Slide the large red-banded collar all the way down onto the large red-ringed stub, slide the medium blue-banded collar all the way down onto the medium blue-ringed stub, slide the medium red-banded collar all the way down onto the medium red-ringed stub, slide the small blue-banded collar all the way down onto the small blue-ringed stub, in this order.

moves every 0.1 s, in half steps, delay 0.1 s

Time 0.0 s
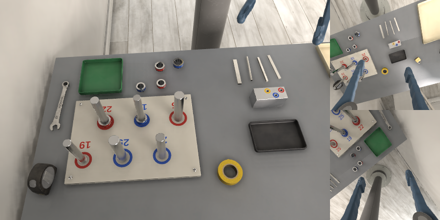C560 R452601408500600500410500543124e407538477 L550584341500600500590500457124e629538360

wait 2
L496502498500504500500
L489504496500508500500
L479508491498516501500
L470512486498522501500e475504489
L460516484498530501500e467502486
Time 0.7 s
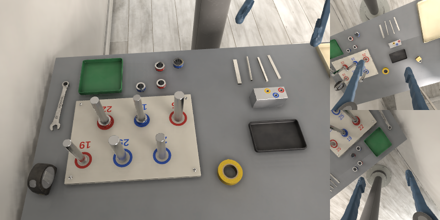C560 R452601408500600500410500543124e407538477 L549584340500600500589500454124e628539359

L451520479497538500500e457502484
L441524477496546501500e450506482
L431528474493554501500e442510481
L424532472493560501500e436512480
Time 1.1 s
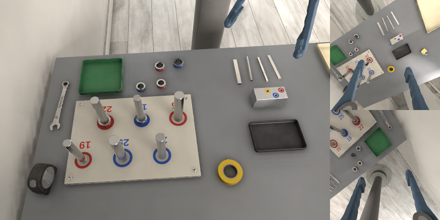C560 R452600408500600500410500543124e407538477 L542587338500600499579500439124e622539357

L416536472492566499500e426512481
L409540472492572499500e422514482
L402542473489578499500e415514483
L396544473487582498500e410516487
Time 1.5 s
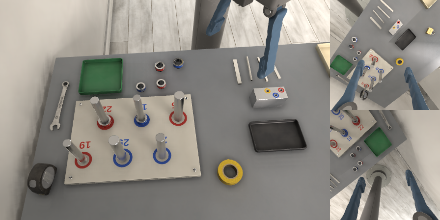C560 R452600408500600500410500543124e407538477 L530592333499600496554497416124e611541354

L392548474485586494500e404516489
L389548473484590493500e401516494
L386550476481594493500e399516498
L383548479479596491500e398516503
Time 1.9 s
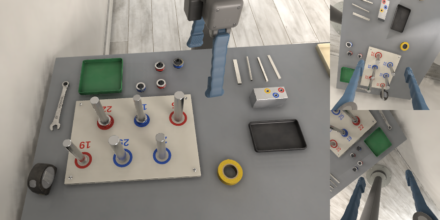C560 R452600408500600500410500543124e407538477 L513599330499600490513491401124e596543352

L381548483477598488500e397516508
L382546487477598485500e397516511
L384542490476598484500e399516517
L387540493475598482500e402514520
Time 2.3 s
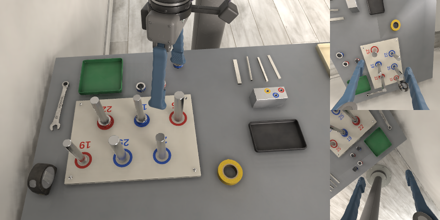C560 R452600408500600500410500543124e407538477 L495607327498598482462482409124e580545353

L388536495473596481500e406514525
L394532498472592479500e410512526
L398526500474588478500e415512530
L403522503474584478500e421512530
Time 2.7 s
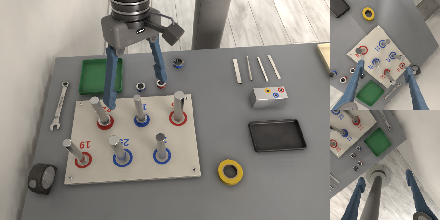C560 R452600408500600500410500543124e407538477 L478613326496596471421479442124e564547357

L410518505474580478500e428510532
L417516507474574478500
L426512508476566478500
L432510510479558481500
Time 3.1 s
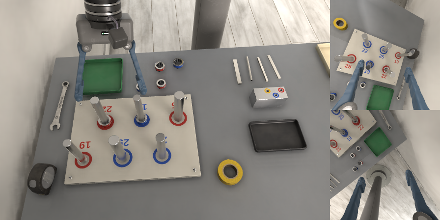C560 R452600408500600500410500543124e407538477 L464616327492592461402485484124e552549362

L442506509480550483500
L451504510483542486500
L461502507487534488500
L471502506489524491500
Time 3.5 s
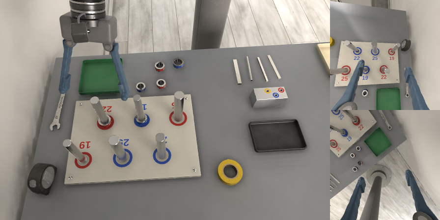C560 R452600408500600500410500543124e407538477 L455618328489588454401495514124e545550366

L481500503493516495500
hold
hold
hold
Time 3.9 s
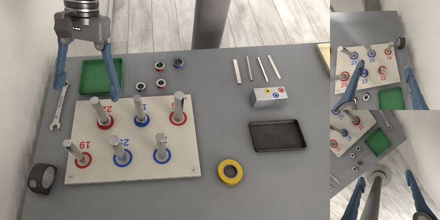C560 R452600408500600500410500543124e407538477 L451618329488587452403500525124e542550368

hold
L500514500500500500460
L500530500500500500460
L500560500500500500460
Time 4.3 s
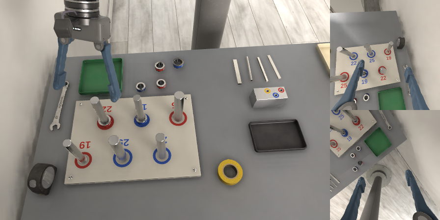C560 R452600408500600500410500543124e407538477 L451618329487587452403500525124e542550368

L500584500500500500460
L500608500500500500460
L500618500500500500467
L500620500
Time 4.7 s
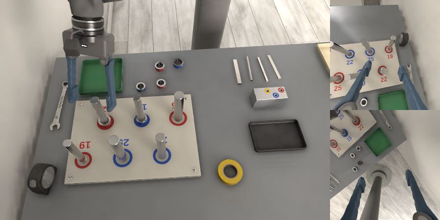C560 R452600408500600500410500543124e407538477 L451631329488587452403500525077e541556370

L500610500e479550534
L500590500
L500564500
L500538500
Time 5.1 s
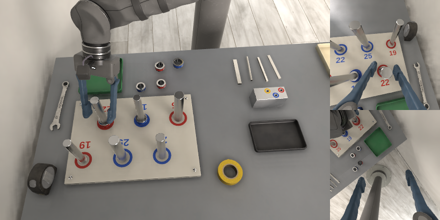C560 R452600408500600500410500543124e407538477 L451648329488587452403500525051e537565375

L500520500498500501500
hold
hold
L500500500
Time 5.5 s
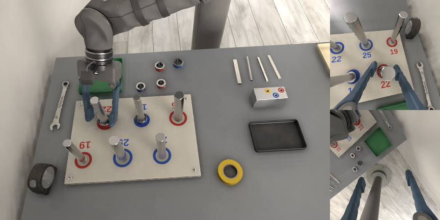C560 R452600408500600500410500543124e407538477 L451651329488587452403500525051e536567377

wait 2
L500508500
L500516500
L500522500
L500522500500500500460
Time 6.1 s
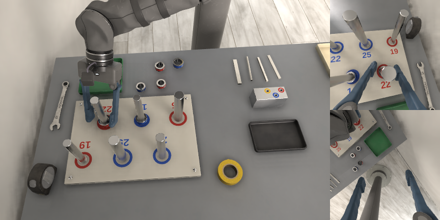C560 R452600408500600500410500543124e407538477 L451652329488587452403500525051e536568378

L500518500500500500460
L500514500500500500460
L500508500500500500460
L500504500500500500466
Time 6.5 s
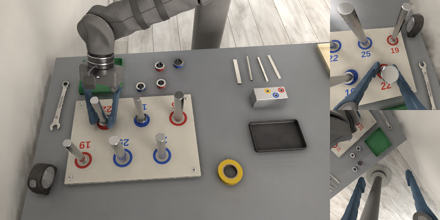C560 R452600408500600500410500543124e407538477 L451655329488587452403500525034e535569379

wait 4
L501486502
L501464502
L500426500
L500392500
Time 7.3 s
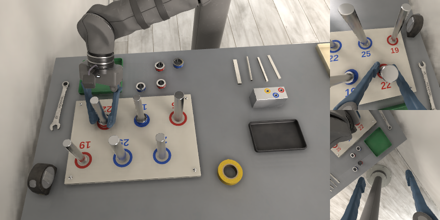C560 R452601408500600500410500543124e407538478 L451654329488586451403500525033e536568378

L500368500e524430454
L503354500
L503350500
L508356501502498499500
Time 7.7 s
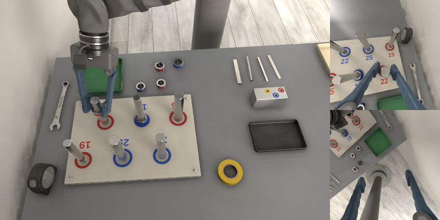C560 R452600408500600500410500543124e407538478 L451636329487586451403500525033e540560371

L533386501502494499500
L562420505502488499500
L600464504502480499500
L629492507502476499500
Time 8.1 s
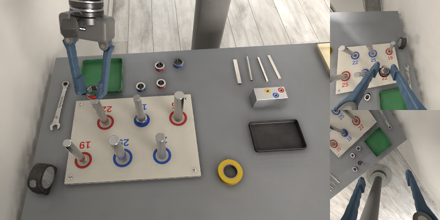C560 R452601408500600500410500543124e407538478 L455617329488586451403499523033e545550365

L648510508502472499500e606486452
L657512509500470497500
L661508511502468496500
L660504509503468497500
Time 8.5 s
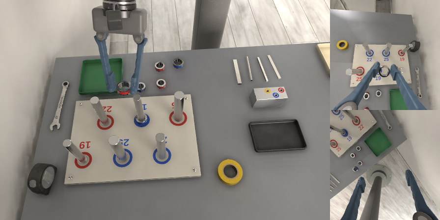C560 R452600408500600500410500543124e407538478 L475616330494586450401499510033e561548358

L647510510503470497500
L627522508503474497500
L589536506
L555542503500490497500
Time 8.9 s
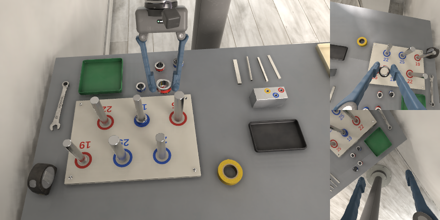C560 R453600408500600500410500543124e407538478 L497617331502586450400499495033e578546353

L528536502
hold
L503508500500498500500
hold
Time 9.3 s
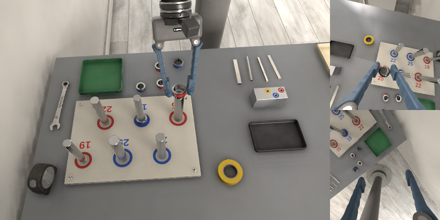C560 R452600408500600500410500543124e407538478 L504622332505586450400500491033e582548353

hold
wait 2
L500502500
L502506499
L503510497
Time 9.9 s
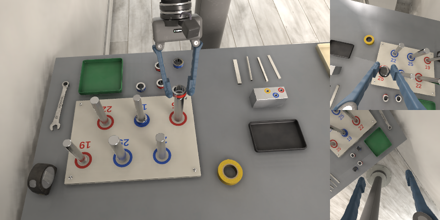C560 R452600408500600500410500543124e407538477 L504623332505587450400500490033e582548353

L503512497
L502514499
L500516500
L500520500
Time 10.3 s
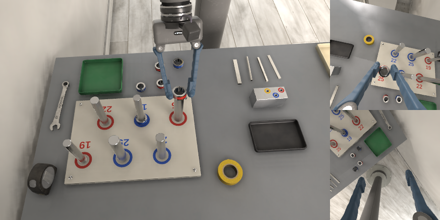C560 R452600408500600500410500543124e407538477 L504624331505587450400500490033e582549353

L500518500
L500512500
hold
hold
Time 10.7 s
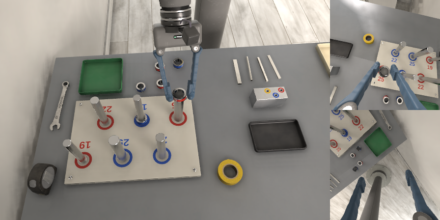C560 R452600408500600500410500543124e407538477 L504627331505587450400500490033e582550353

hold
L502516499
L502534499
L500566500
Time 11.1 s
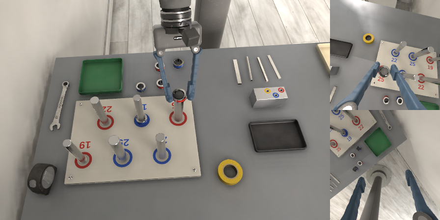C560 R452600408500600500410500543124e407538477 L504628331505587450400500490033e582551354

L500592500
L500610500
L500618500
L500602500
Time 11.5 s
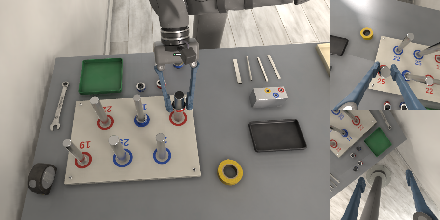C560 R452601408500600500410500543124e407538477 L504641331506587451401501490033e580557355

L500580500
L500554500
L500536500
L500522500
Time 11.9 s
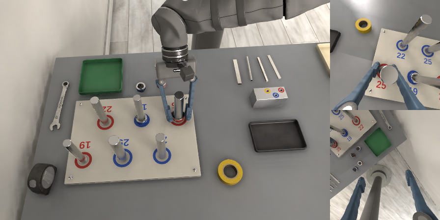C560 R452600408500600500410500543124e407538477 L504654331506587450401501490033e578565358

hold
hold
hold
L500500500
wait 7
L500500500500500500518
hold
hold
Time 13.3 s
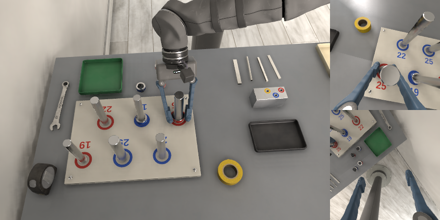C560 R452600408500600500410500543124e407538478 L504655331505587450400500490033e578566358

hold
hold
hold
L500498500
L500488500
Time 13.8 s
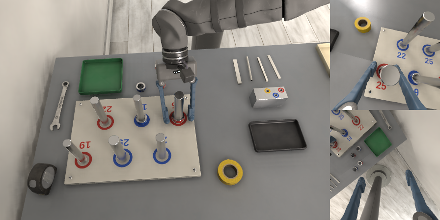C560 R452600408500600500410500543124e407538477 L504655331505587450400500490051e578566358

L500470500
L500436500
L500404500
L500378500
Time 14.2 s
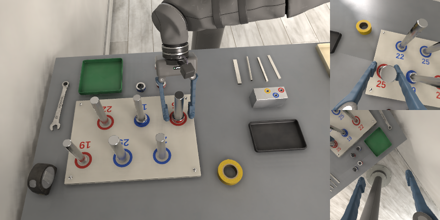C560 R452600408500600500410500543124e407538477 L504649331505587450400500490051e579564357

L499364498
L490366501
L476380499
L446412498
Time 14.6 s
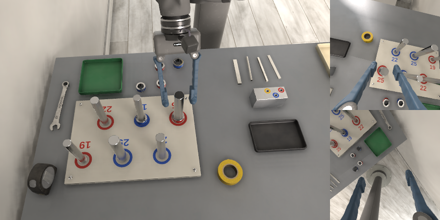C560 R452600408500600500410500543124e407538478 L504629331504587450400500490051e582554354

L418446496
L394476495
L383494494
L392520496
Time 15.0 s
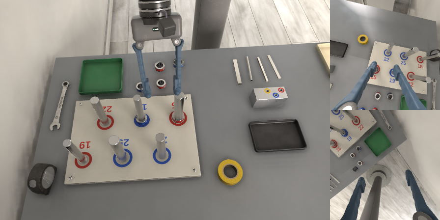C560 R452600408500600500410500543124e407538477 L492621331505587450400500490051e573549355

L415550498
L446588498
L472616500
L489632499
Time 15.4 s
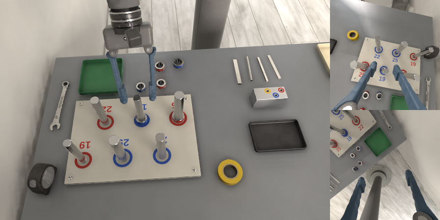C560 R452600408500600500410500543124e407538477 L479628331506587451401501490051e558553360

L497630500e485566526
L500608500
L500580500
L503548500
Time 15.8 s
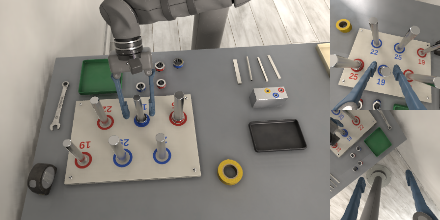C560 R452600408500600500410500543124e407538477 L478647331506587451401501490051e554563365

hold
hold
hold
hold
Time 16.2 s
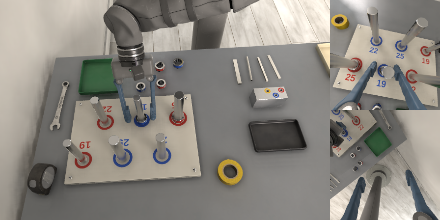C560 R452600408500600500410500543124e407538477 L478651331505587450401501490051e553566366

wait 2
L500508503
L500516503
L500524503
L501526502500502500460
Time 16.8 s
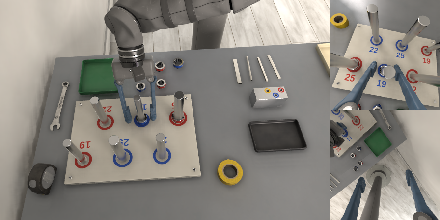C560 R452600408500600500410500543124e407538477 L478652331505587450401500490051e553567366

L501520502500502500460
L500512500498500501460
L500506500
hold
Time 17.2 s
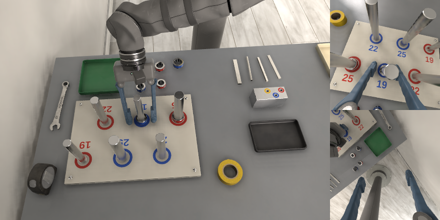C560 R452600408500600500410500543124e407538477 L478655331505587450400500490044e553568367

L500502500500500500467
hold
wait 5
L500486500
L500466500
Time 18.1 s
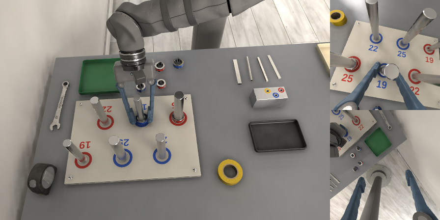C560 R452600408500600500410500543124e407538477 L478655331505586450400500490030e553569367

L500434500
L500406500
L500382500
L502368499e515426471
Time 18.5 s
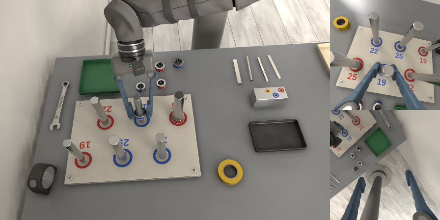C560 R452600408500600500410500543124e407538478 L478646331504586450400500491030e555565365

L502364499e512420474
L502368496
L510392481
L520422462
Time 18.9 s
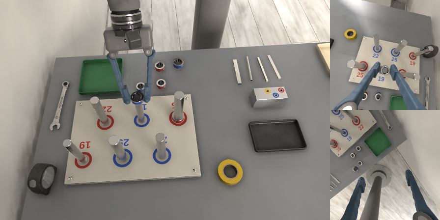C560 R452600408500600500410500543124e407538478 L478626331504586450400499491030e558554360

L538458434
L549486409
L557502394
L559506390
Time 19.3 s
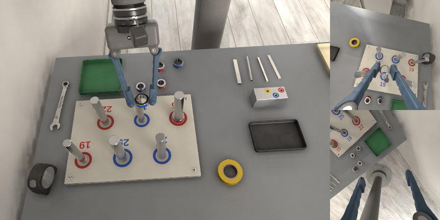C560 R452600408500600500410500543124e407538478 L484619321505587450400500490030e562549358

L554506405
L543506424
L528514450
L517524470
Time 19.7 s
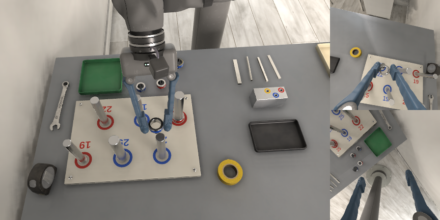C560 R452600408500600500410500543124e407538478 L491620307505587451400500490030e569550356

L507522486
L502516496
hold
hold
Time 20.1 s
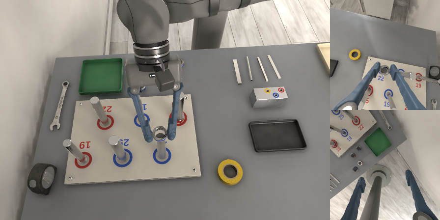C560 R452600408500600500410500543124e407538477 L493623304505587450400500490030e570552356

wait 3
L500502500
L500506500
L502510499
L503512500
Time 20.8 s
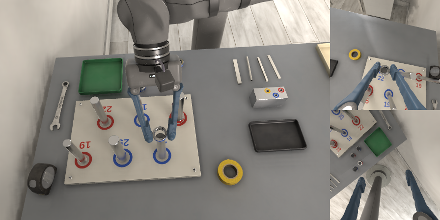C560 R452600408500600500410500543124e407538477 L493623304505587450400500490030e570552356

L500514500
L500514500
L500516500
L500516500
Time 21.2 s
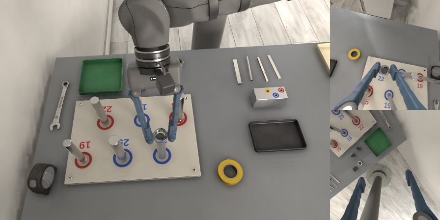C560 R452600408500600500410500543124e407538477 L493625304505587450400500490030e570553356

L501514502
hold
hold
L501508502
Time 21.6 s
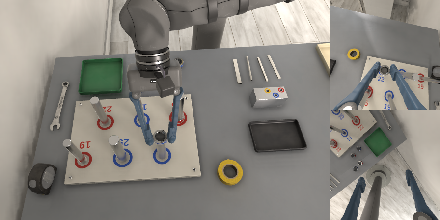C560 R452600408500600500410500543124e407538477 L493627304505586450400500490030e569554356

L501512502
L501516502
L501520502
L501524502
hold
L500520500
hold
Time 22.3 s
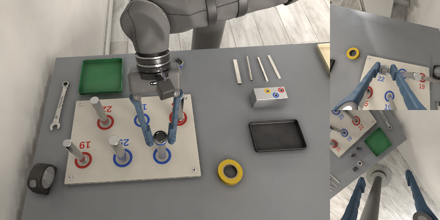C560 R452601408500600500410500543124e407538478 L493630304505587450400500491030e569555357

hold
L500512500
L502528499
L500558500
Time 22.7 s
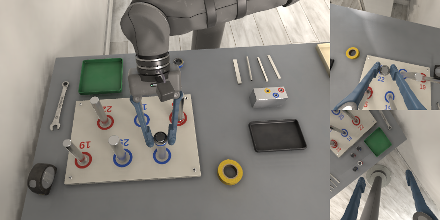C560 R452600408500600500410500543124e407538477 L493630304505587450400500490030e569556357

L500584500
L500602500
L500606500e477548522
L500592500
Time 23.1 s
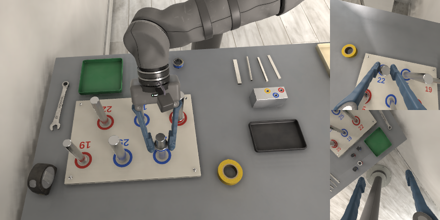C560 R452600408500600500410500543124e407538477 L493641304505587451401500490030e567561359

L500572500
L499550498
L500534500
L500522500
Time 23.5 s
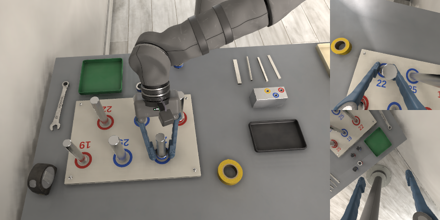C560 R452600408500600500410500543124e407538477 L493653304505587451400500490030e564567362

hold
hold
hold
L500500500
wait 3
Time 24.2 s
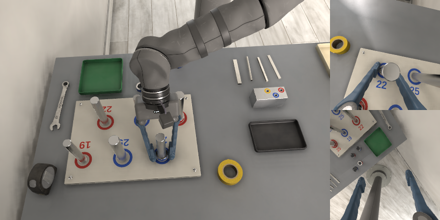C560 R452600408500600500410500543124e407538477 L493656304505587450400500490030e563568363

L500500500500500500517
hold
hold
hold
hold
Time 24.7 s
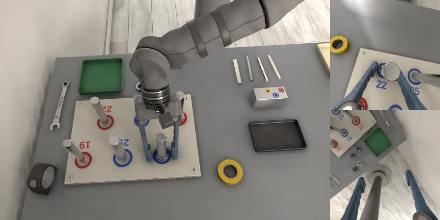C560 R452600408500600500410500543124e407538478 L493656304505587450400500490047e563568363

L500488500
L500470500
L502436499
L500404500
L500374500
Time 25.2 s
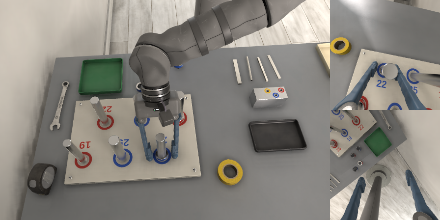C560 R452600408500600500410500543124e407538477 L493652304505586450400500490047e564566362

L500358500
L499362514502502499500e529428473
L500376534502506499500e530432477
L497410571502512499500
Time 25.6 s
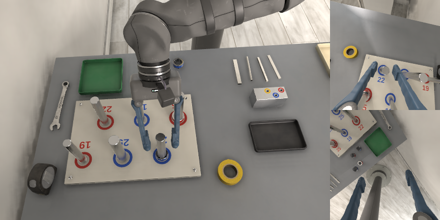C560 R452600408500600500410500543124e407538478 L493632304504586450400500491047e569557357

L495444606502518499500
L496474634502522499500
L493492650502524499500
L495506656502526499500
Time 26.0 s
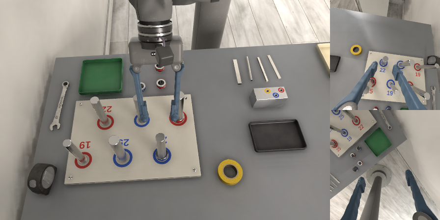C560 R452600408500600500410500543124e407538478 L492620317500586450400500499047e575550355

L494520657502526499500
L494540651502528499500
L495560646502528499500
L494578639503528497500
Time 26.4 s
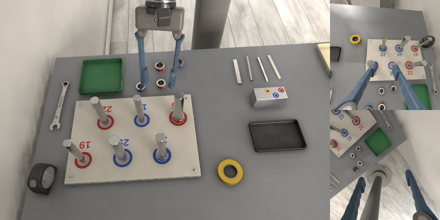C560 R452600408500600500410500543124e407538478 L491622340493586450401499513047e576551354

L494586633502528499500
L495592630502526499500
L495594627502526499500
L494594620503526500500
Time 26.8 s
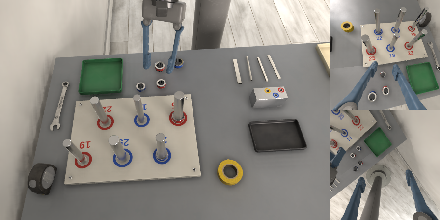C560 R452600408500600500410500543124e407538477 L491634361486586451404500527047e573560357

L495594609501524502500
L496586582501518502500
L497572555
L499548527500506500500
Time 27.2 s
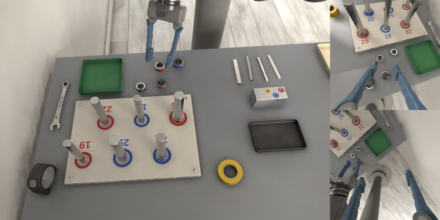C560 R452600408500600500410500543124e407538477 L490648378480587454408500539047e569570362

L500526513
hold
hold
L500502500
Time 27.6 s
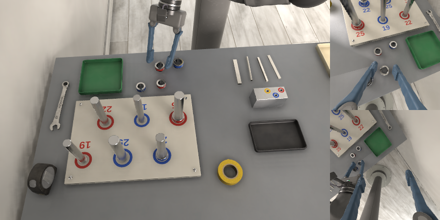C560 R452600408500600500410500543124e407538477 L490654382479586454409500541047e568574364

hold
hold
L500508500
L500516500
L501524502
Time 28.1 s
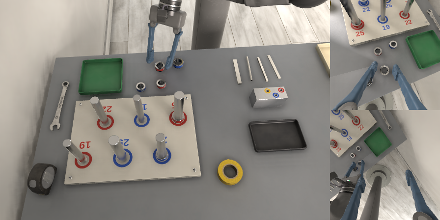C560 R452600408500600500410500543124e407538477 L490655382479587454409500541047e568574364

L500524500500500500460
L500520500500500500460
L498512501500500500460
L498506501
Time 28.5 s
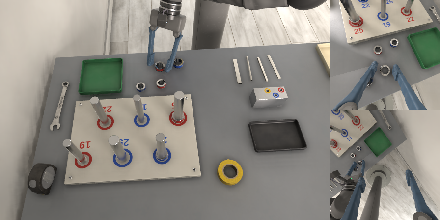C560 R452600408500600500410500543124e407538477 L490659382480587454409500541047e568576365

hold
hold
hold
hold
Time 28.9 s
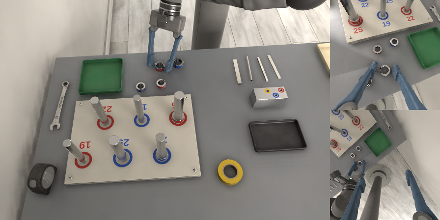C560 R452600408500600500410500543124e407538477 L490659382479587454409500541044e568576365

L500500500500500500466
hold
hold
L500484500
R499502498 L499464498
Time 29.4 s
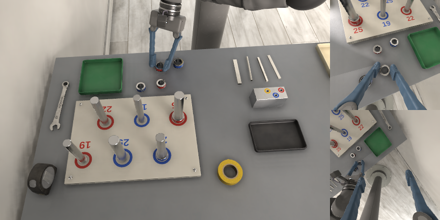C560 R452600408500600500410500543124e407538477 L490659382479587454409500541030e568576365

R489512496502502499500 L490438485
R477524491506504498500 L477422467
R459542485510508497500 L457418440
R445556478512510495500 L440422417
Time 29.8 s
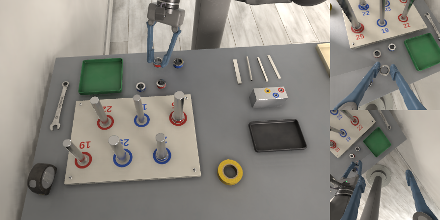C560 R451602407501600501410500544124e407539478 L488650379479587454409500541030e568573363

R446556480512510495500 L428428402
R455548483510508497500 L421432394
R470530489 L420434390
R485516494503504500500 L420434390
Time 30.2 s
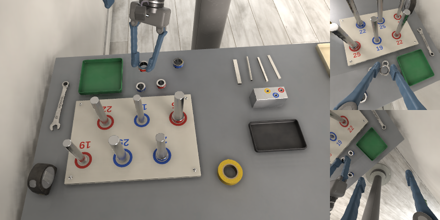C560 R443610404504600508413499548124e408543476 L477639365480587455409501541030e565564361

R493506498 L419434388
L420432390
L420432390
L421434391
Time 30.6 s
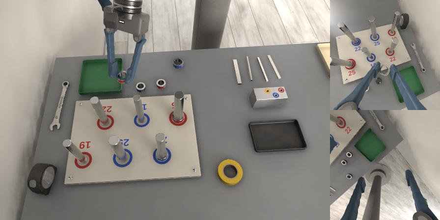C560 R442612404504600509413499550124e408544475 L465630348480587455409501541030e559558361

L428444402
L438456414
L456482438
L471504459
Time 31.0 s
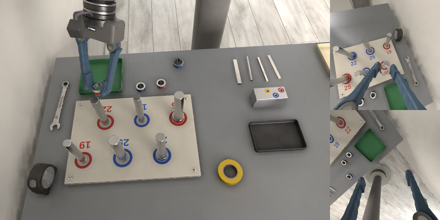C560 R442612404503600509413499550124e408544475 L454621333480587455409501541030e550553363

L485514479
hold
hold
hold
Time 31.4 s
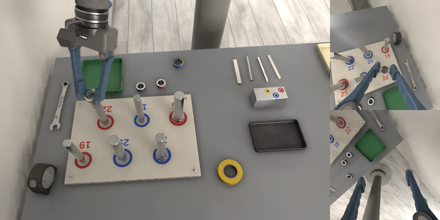C560 R442612404503600508413499550124e408544475 L451623330480587455409500541030e547554366

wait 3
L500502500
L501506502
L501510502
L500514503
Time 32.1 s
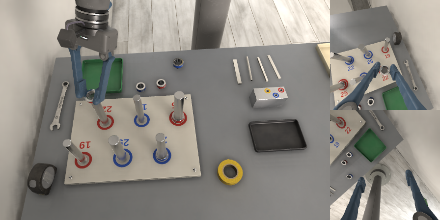C560 R442612404503600508413499550124e408544476 L451623330480587455409500541030e547554366

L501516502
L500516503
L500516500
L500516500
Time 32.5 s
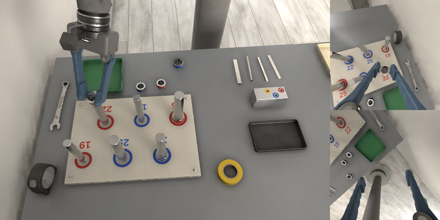C560 R441612404503600508413499550124e408544476 L451625330480587455409500541030e547556366

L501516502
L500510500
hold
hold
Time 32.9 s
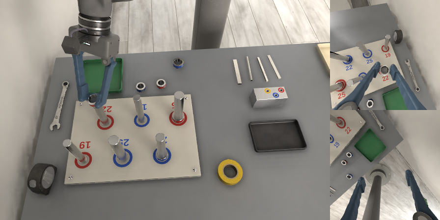C560 R442612404503600508413499550124e408544476 L451627330480587455409500541030e547557366

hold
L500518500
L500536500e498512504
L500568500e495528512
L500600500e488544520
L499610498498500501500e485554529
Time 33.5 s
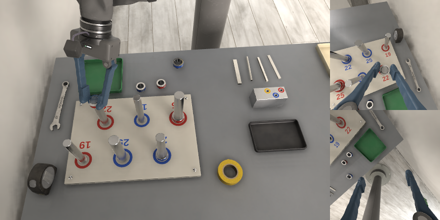C560 R442612404503600508413499550124e408544475 L451631330480587455409500541030e546558367

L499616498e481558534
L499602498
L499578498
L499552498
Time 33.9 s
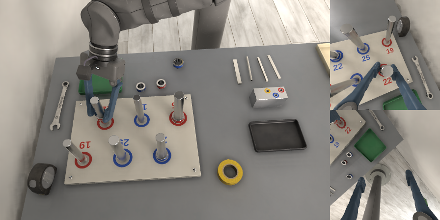C560 R442612404503600508413499550124e408544475 L451648330480587455409500541030e543566372

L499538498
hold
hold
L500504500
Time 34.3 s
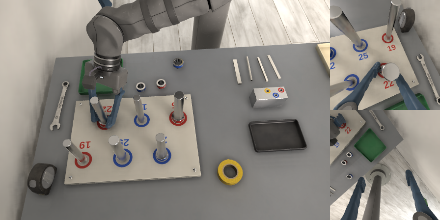C560 R442612404503600508413499550124e408544475 L451656330479587455409500541030e542570375

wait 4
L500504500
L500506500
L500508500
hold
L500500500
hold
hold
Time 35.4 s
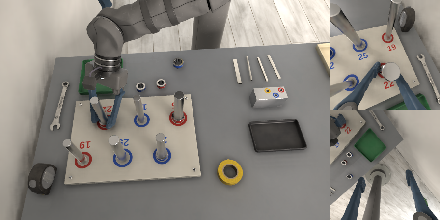C560 R442612404503600508413499550124e408544476 L451656330480587454409500541030e541570375

hold
hold
hold
L500500500500500500517
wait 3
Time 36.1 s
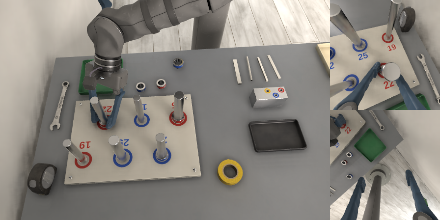C560 R441612404503600508413499550124e408544476 L451656330479587454409500541030e542570375

hold
hold
L499496498
L500480500
L500458500
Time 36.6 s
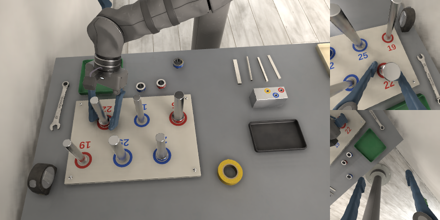C560 R442612404503600508413499550124e408544476 L451656330479587454409500541047e542570375

L500422500
L500392500
L502368499
L503362503
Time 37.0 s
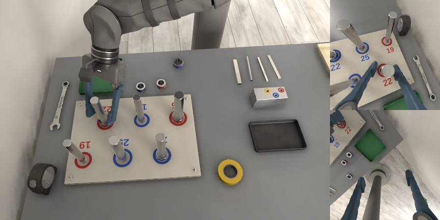C560 R441612404504600508413499550124e408544476 L451647330479586454409500541047e544566371

L509380511
L518412524e528450471
L535466544502500499500
L548514564
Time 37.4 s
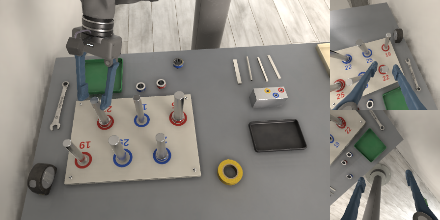C560 R441612404504600508413499550124e408544476 L452628331479586454409500542047e548557366

L562556583
L571580594
L574590600
L575596602
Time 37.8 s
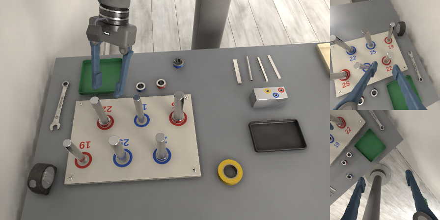C560 R441612404504600508413499550124e408544476 L460632342479586454409500542047e556559362

L570596595
L564592585
L546582561
L529566538
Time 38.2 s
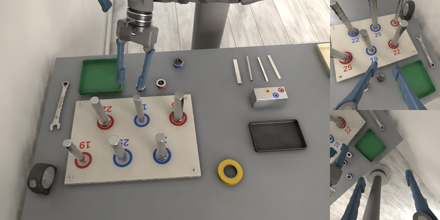C560 R442612404504600508413499550124e408544476 L471646356479586454409500542047e562568363

L513544518
hold
hold
hold
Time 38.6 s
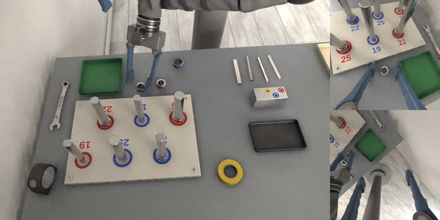C560 R442612404503600508413499550124e408544476 L475654361479586454409500541047e564572364

hold
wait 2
L502508499
L503516500
L503522500
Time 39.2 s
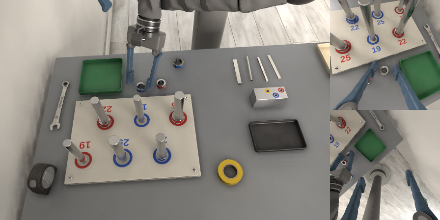C560 R442612404503600508413499550124e408544476 L475655361479587454409500541047e564573364

L501522502500500500460
L500518500500500500460
L500514500500500500460
L500508500500500500460
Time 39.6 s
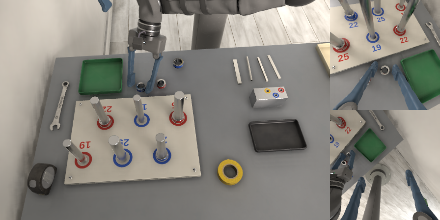C560 R441612404503600508413499550124e408544476 L475658361479587454409500541036e564574365

L500504500500500500472
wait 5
L500488500
L500468500
L499436490
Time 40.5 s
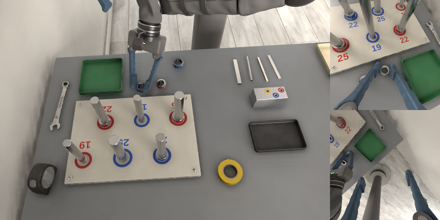C560 R442612404503600508413499550124e408544476 L475659361479587454409500541027e564575365

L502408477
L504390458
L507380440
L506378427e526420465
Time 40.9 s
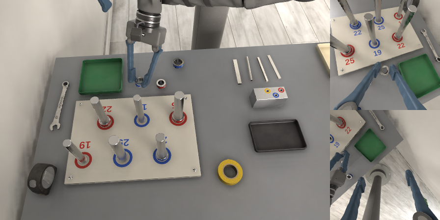C560 R441612404504600508413499550124e408544476 L475647359479586454409500542027e565569362

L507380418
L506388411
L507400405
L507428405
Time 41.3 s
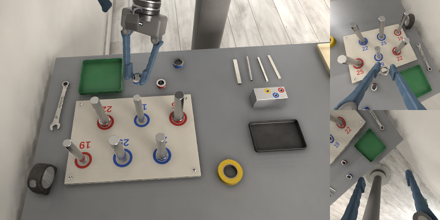C560 R442612404504600508413499550124e408544476 L476629347479587455409500542027e570557357

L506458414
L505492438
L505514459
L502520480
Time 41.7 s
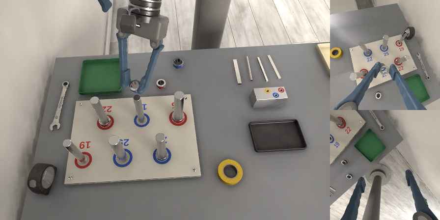C560 R441612404503600508413499550124e408544476 L477620333480587455409500541027e573552355

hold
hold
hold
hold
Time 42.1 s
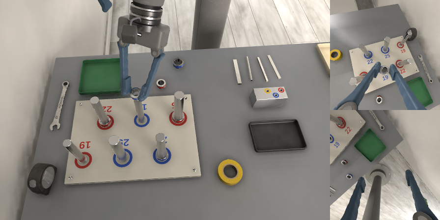C560 R442612404503600508413499550124e408544476 L477623331479587454409500541027e573553355

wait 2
L500502500
L500506500
L499510498
L499514498
L500514500
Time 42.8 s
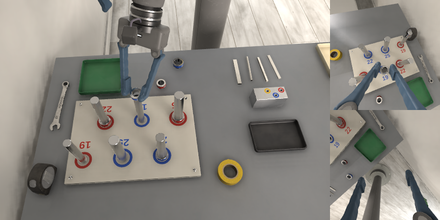C560 R442612404503600508413499550124e408544476 L477624331479587454409500541027e573554355

L500514500
L500514500
L500518500
L501516502
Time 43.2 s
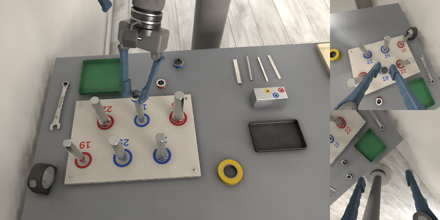C560 R442612404503600508413499550124e408544476 L477626331479586454409500542027e573555356

hold
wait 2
L501512502
L501516502
L501520502
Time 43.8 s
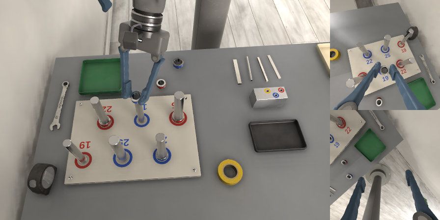C560 R442612404503600508413499550124e408544476 L477626331479586454409500542027e573555356

L501526502
hold
hold
hold
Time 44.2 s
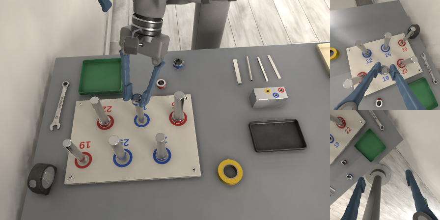C560 R441612404503600508413499550124e408544476 L477629331479587454409500542027e573557356

L500516500
L500532500
L500560500
L500584500
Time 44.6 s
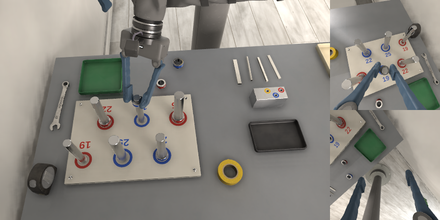C560 R441612404503600508413499550124e408544476 L477632331479587455409500541027e573558357

L500602500500500500500
L500606500
L500592500
L500572500
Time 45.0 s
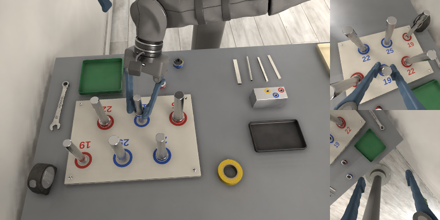C560 R442612404503600508413499550124e408544475 L477647331480587455409500541027e571565359

L500550500
L500534500
L500520500
hold
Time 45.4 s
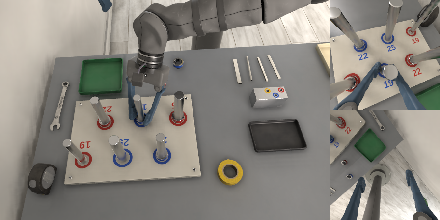C560 R442612404503600508413499550124e408544475 L477655331480587455409500541027e569570361

hold
hold
L500500500
hold
hold
hold
L500500500500500500517
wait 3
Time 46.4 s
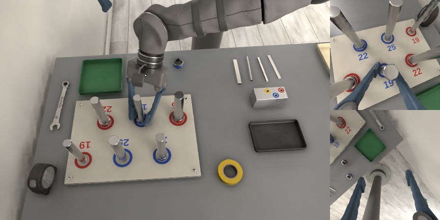C560 R441612404503600508413499550124e408544476 L477655331479587455409500541036e569570362

hold
L500492500
L500480500
L502454499
L502426499
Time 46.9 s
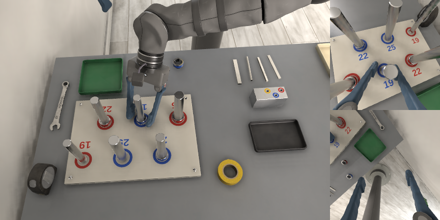C560 R441612404503600508413499550124e408544476 L477654331479587455409500541045e570570361

L500398500
L500380500
L500370500
L500368500
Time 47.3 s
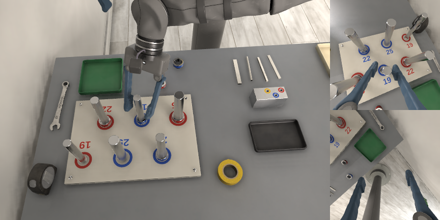C560 R441612404504600508413499550124e408544476 L477641331479586454409500541045e572564358

L500372500
L499380498
L500402500
L499426498
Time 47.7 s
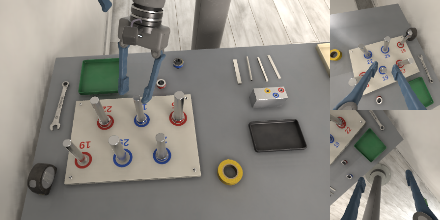C560 R442612404504600508413499550124e408544476 L477621331479586454409500542045e574554355

L500454500
hold
hold
hold
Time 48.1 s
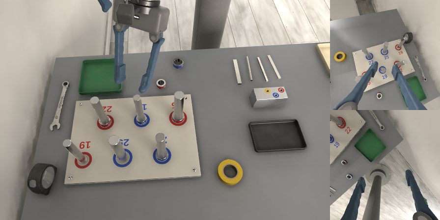C560 R441612404504600508413499550124e408544476 L477612331479587455409500542045e574549354

hold
hold
hold
hold
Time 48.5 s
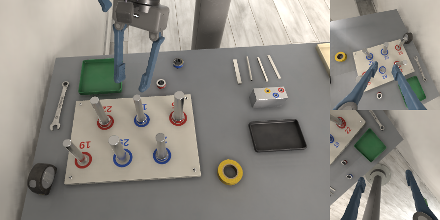C560 R441612404503600508413499550124e408544476 L477611331479587455409500542045e574549354

hold
hold
hold
hold
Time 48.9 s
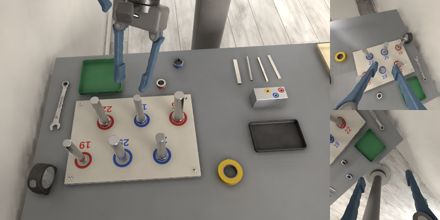C560 R442612404503600508413499550124e408544476 L477611331479587455409500542045e574549354

done
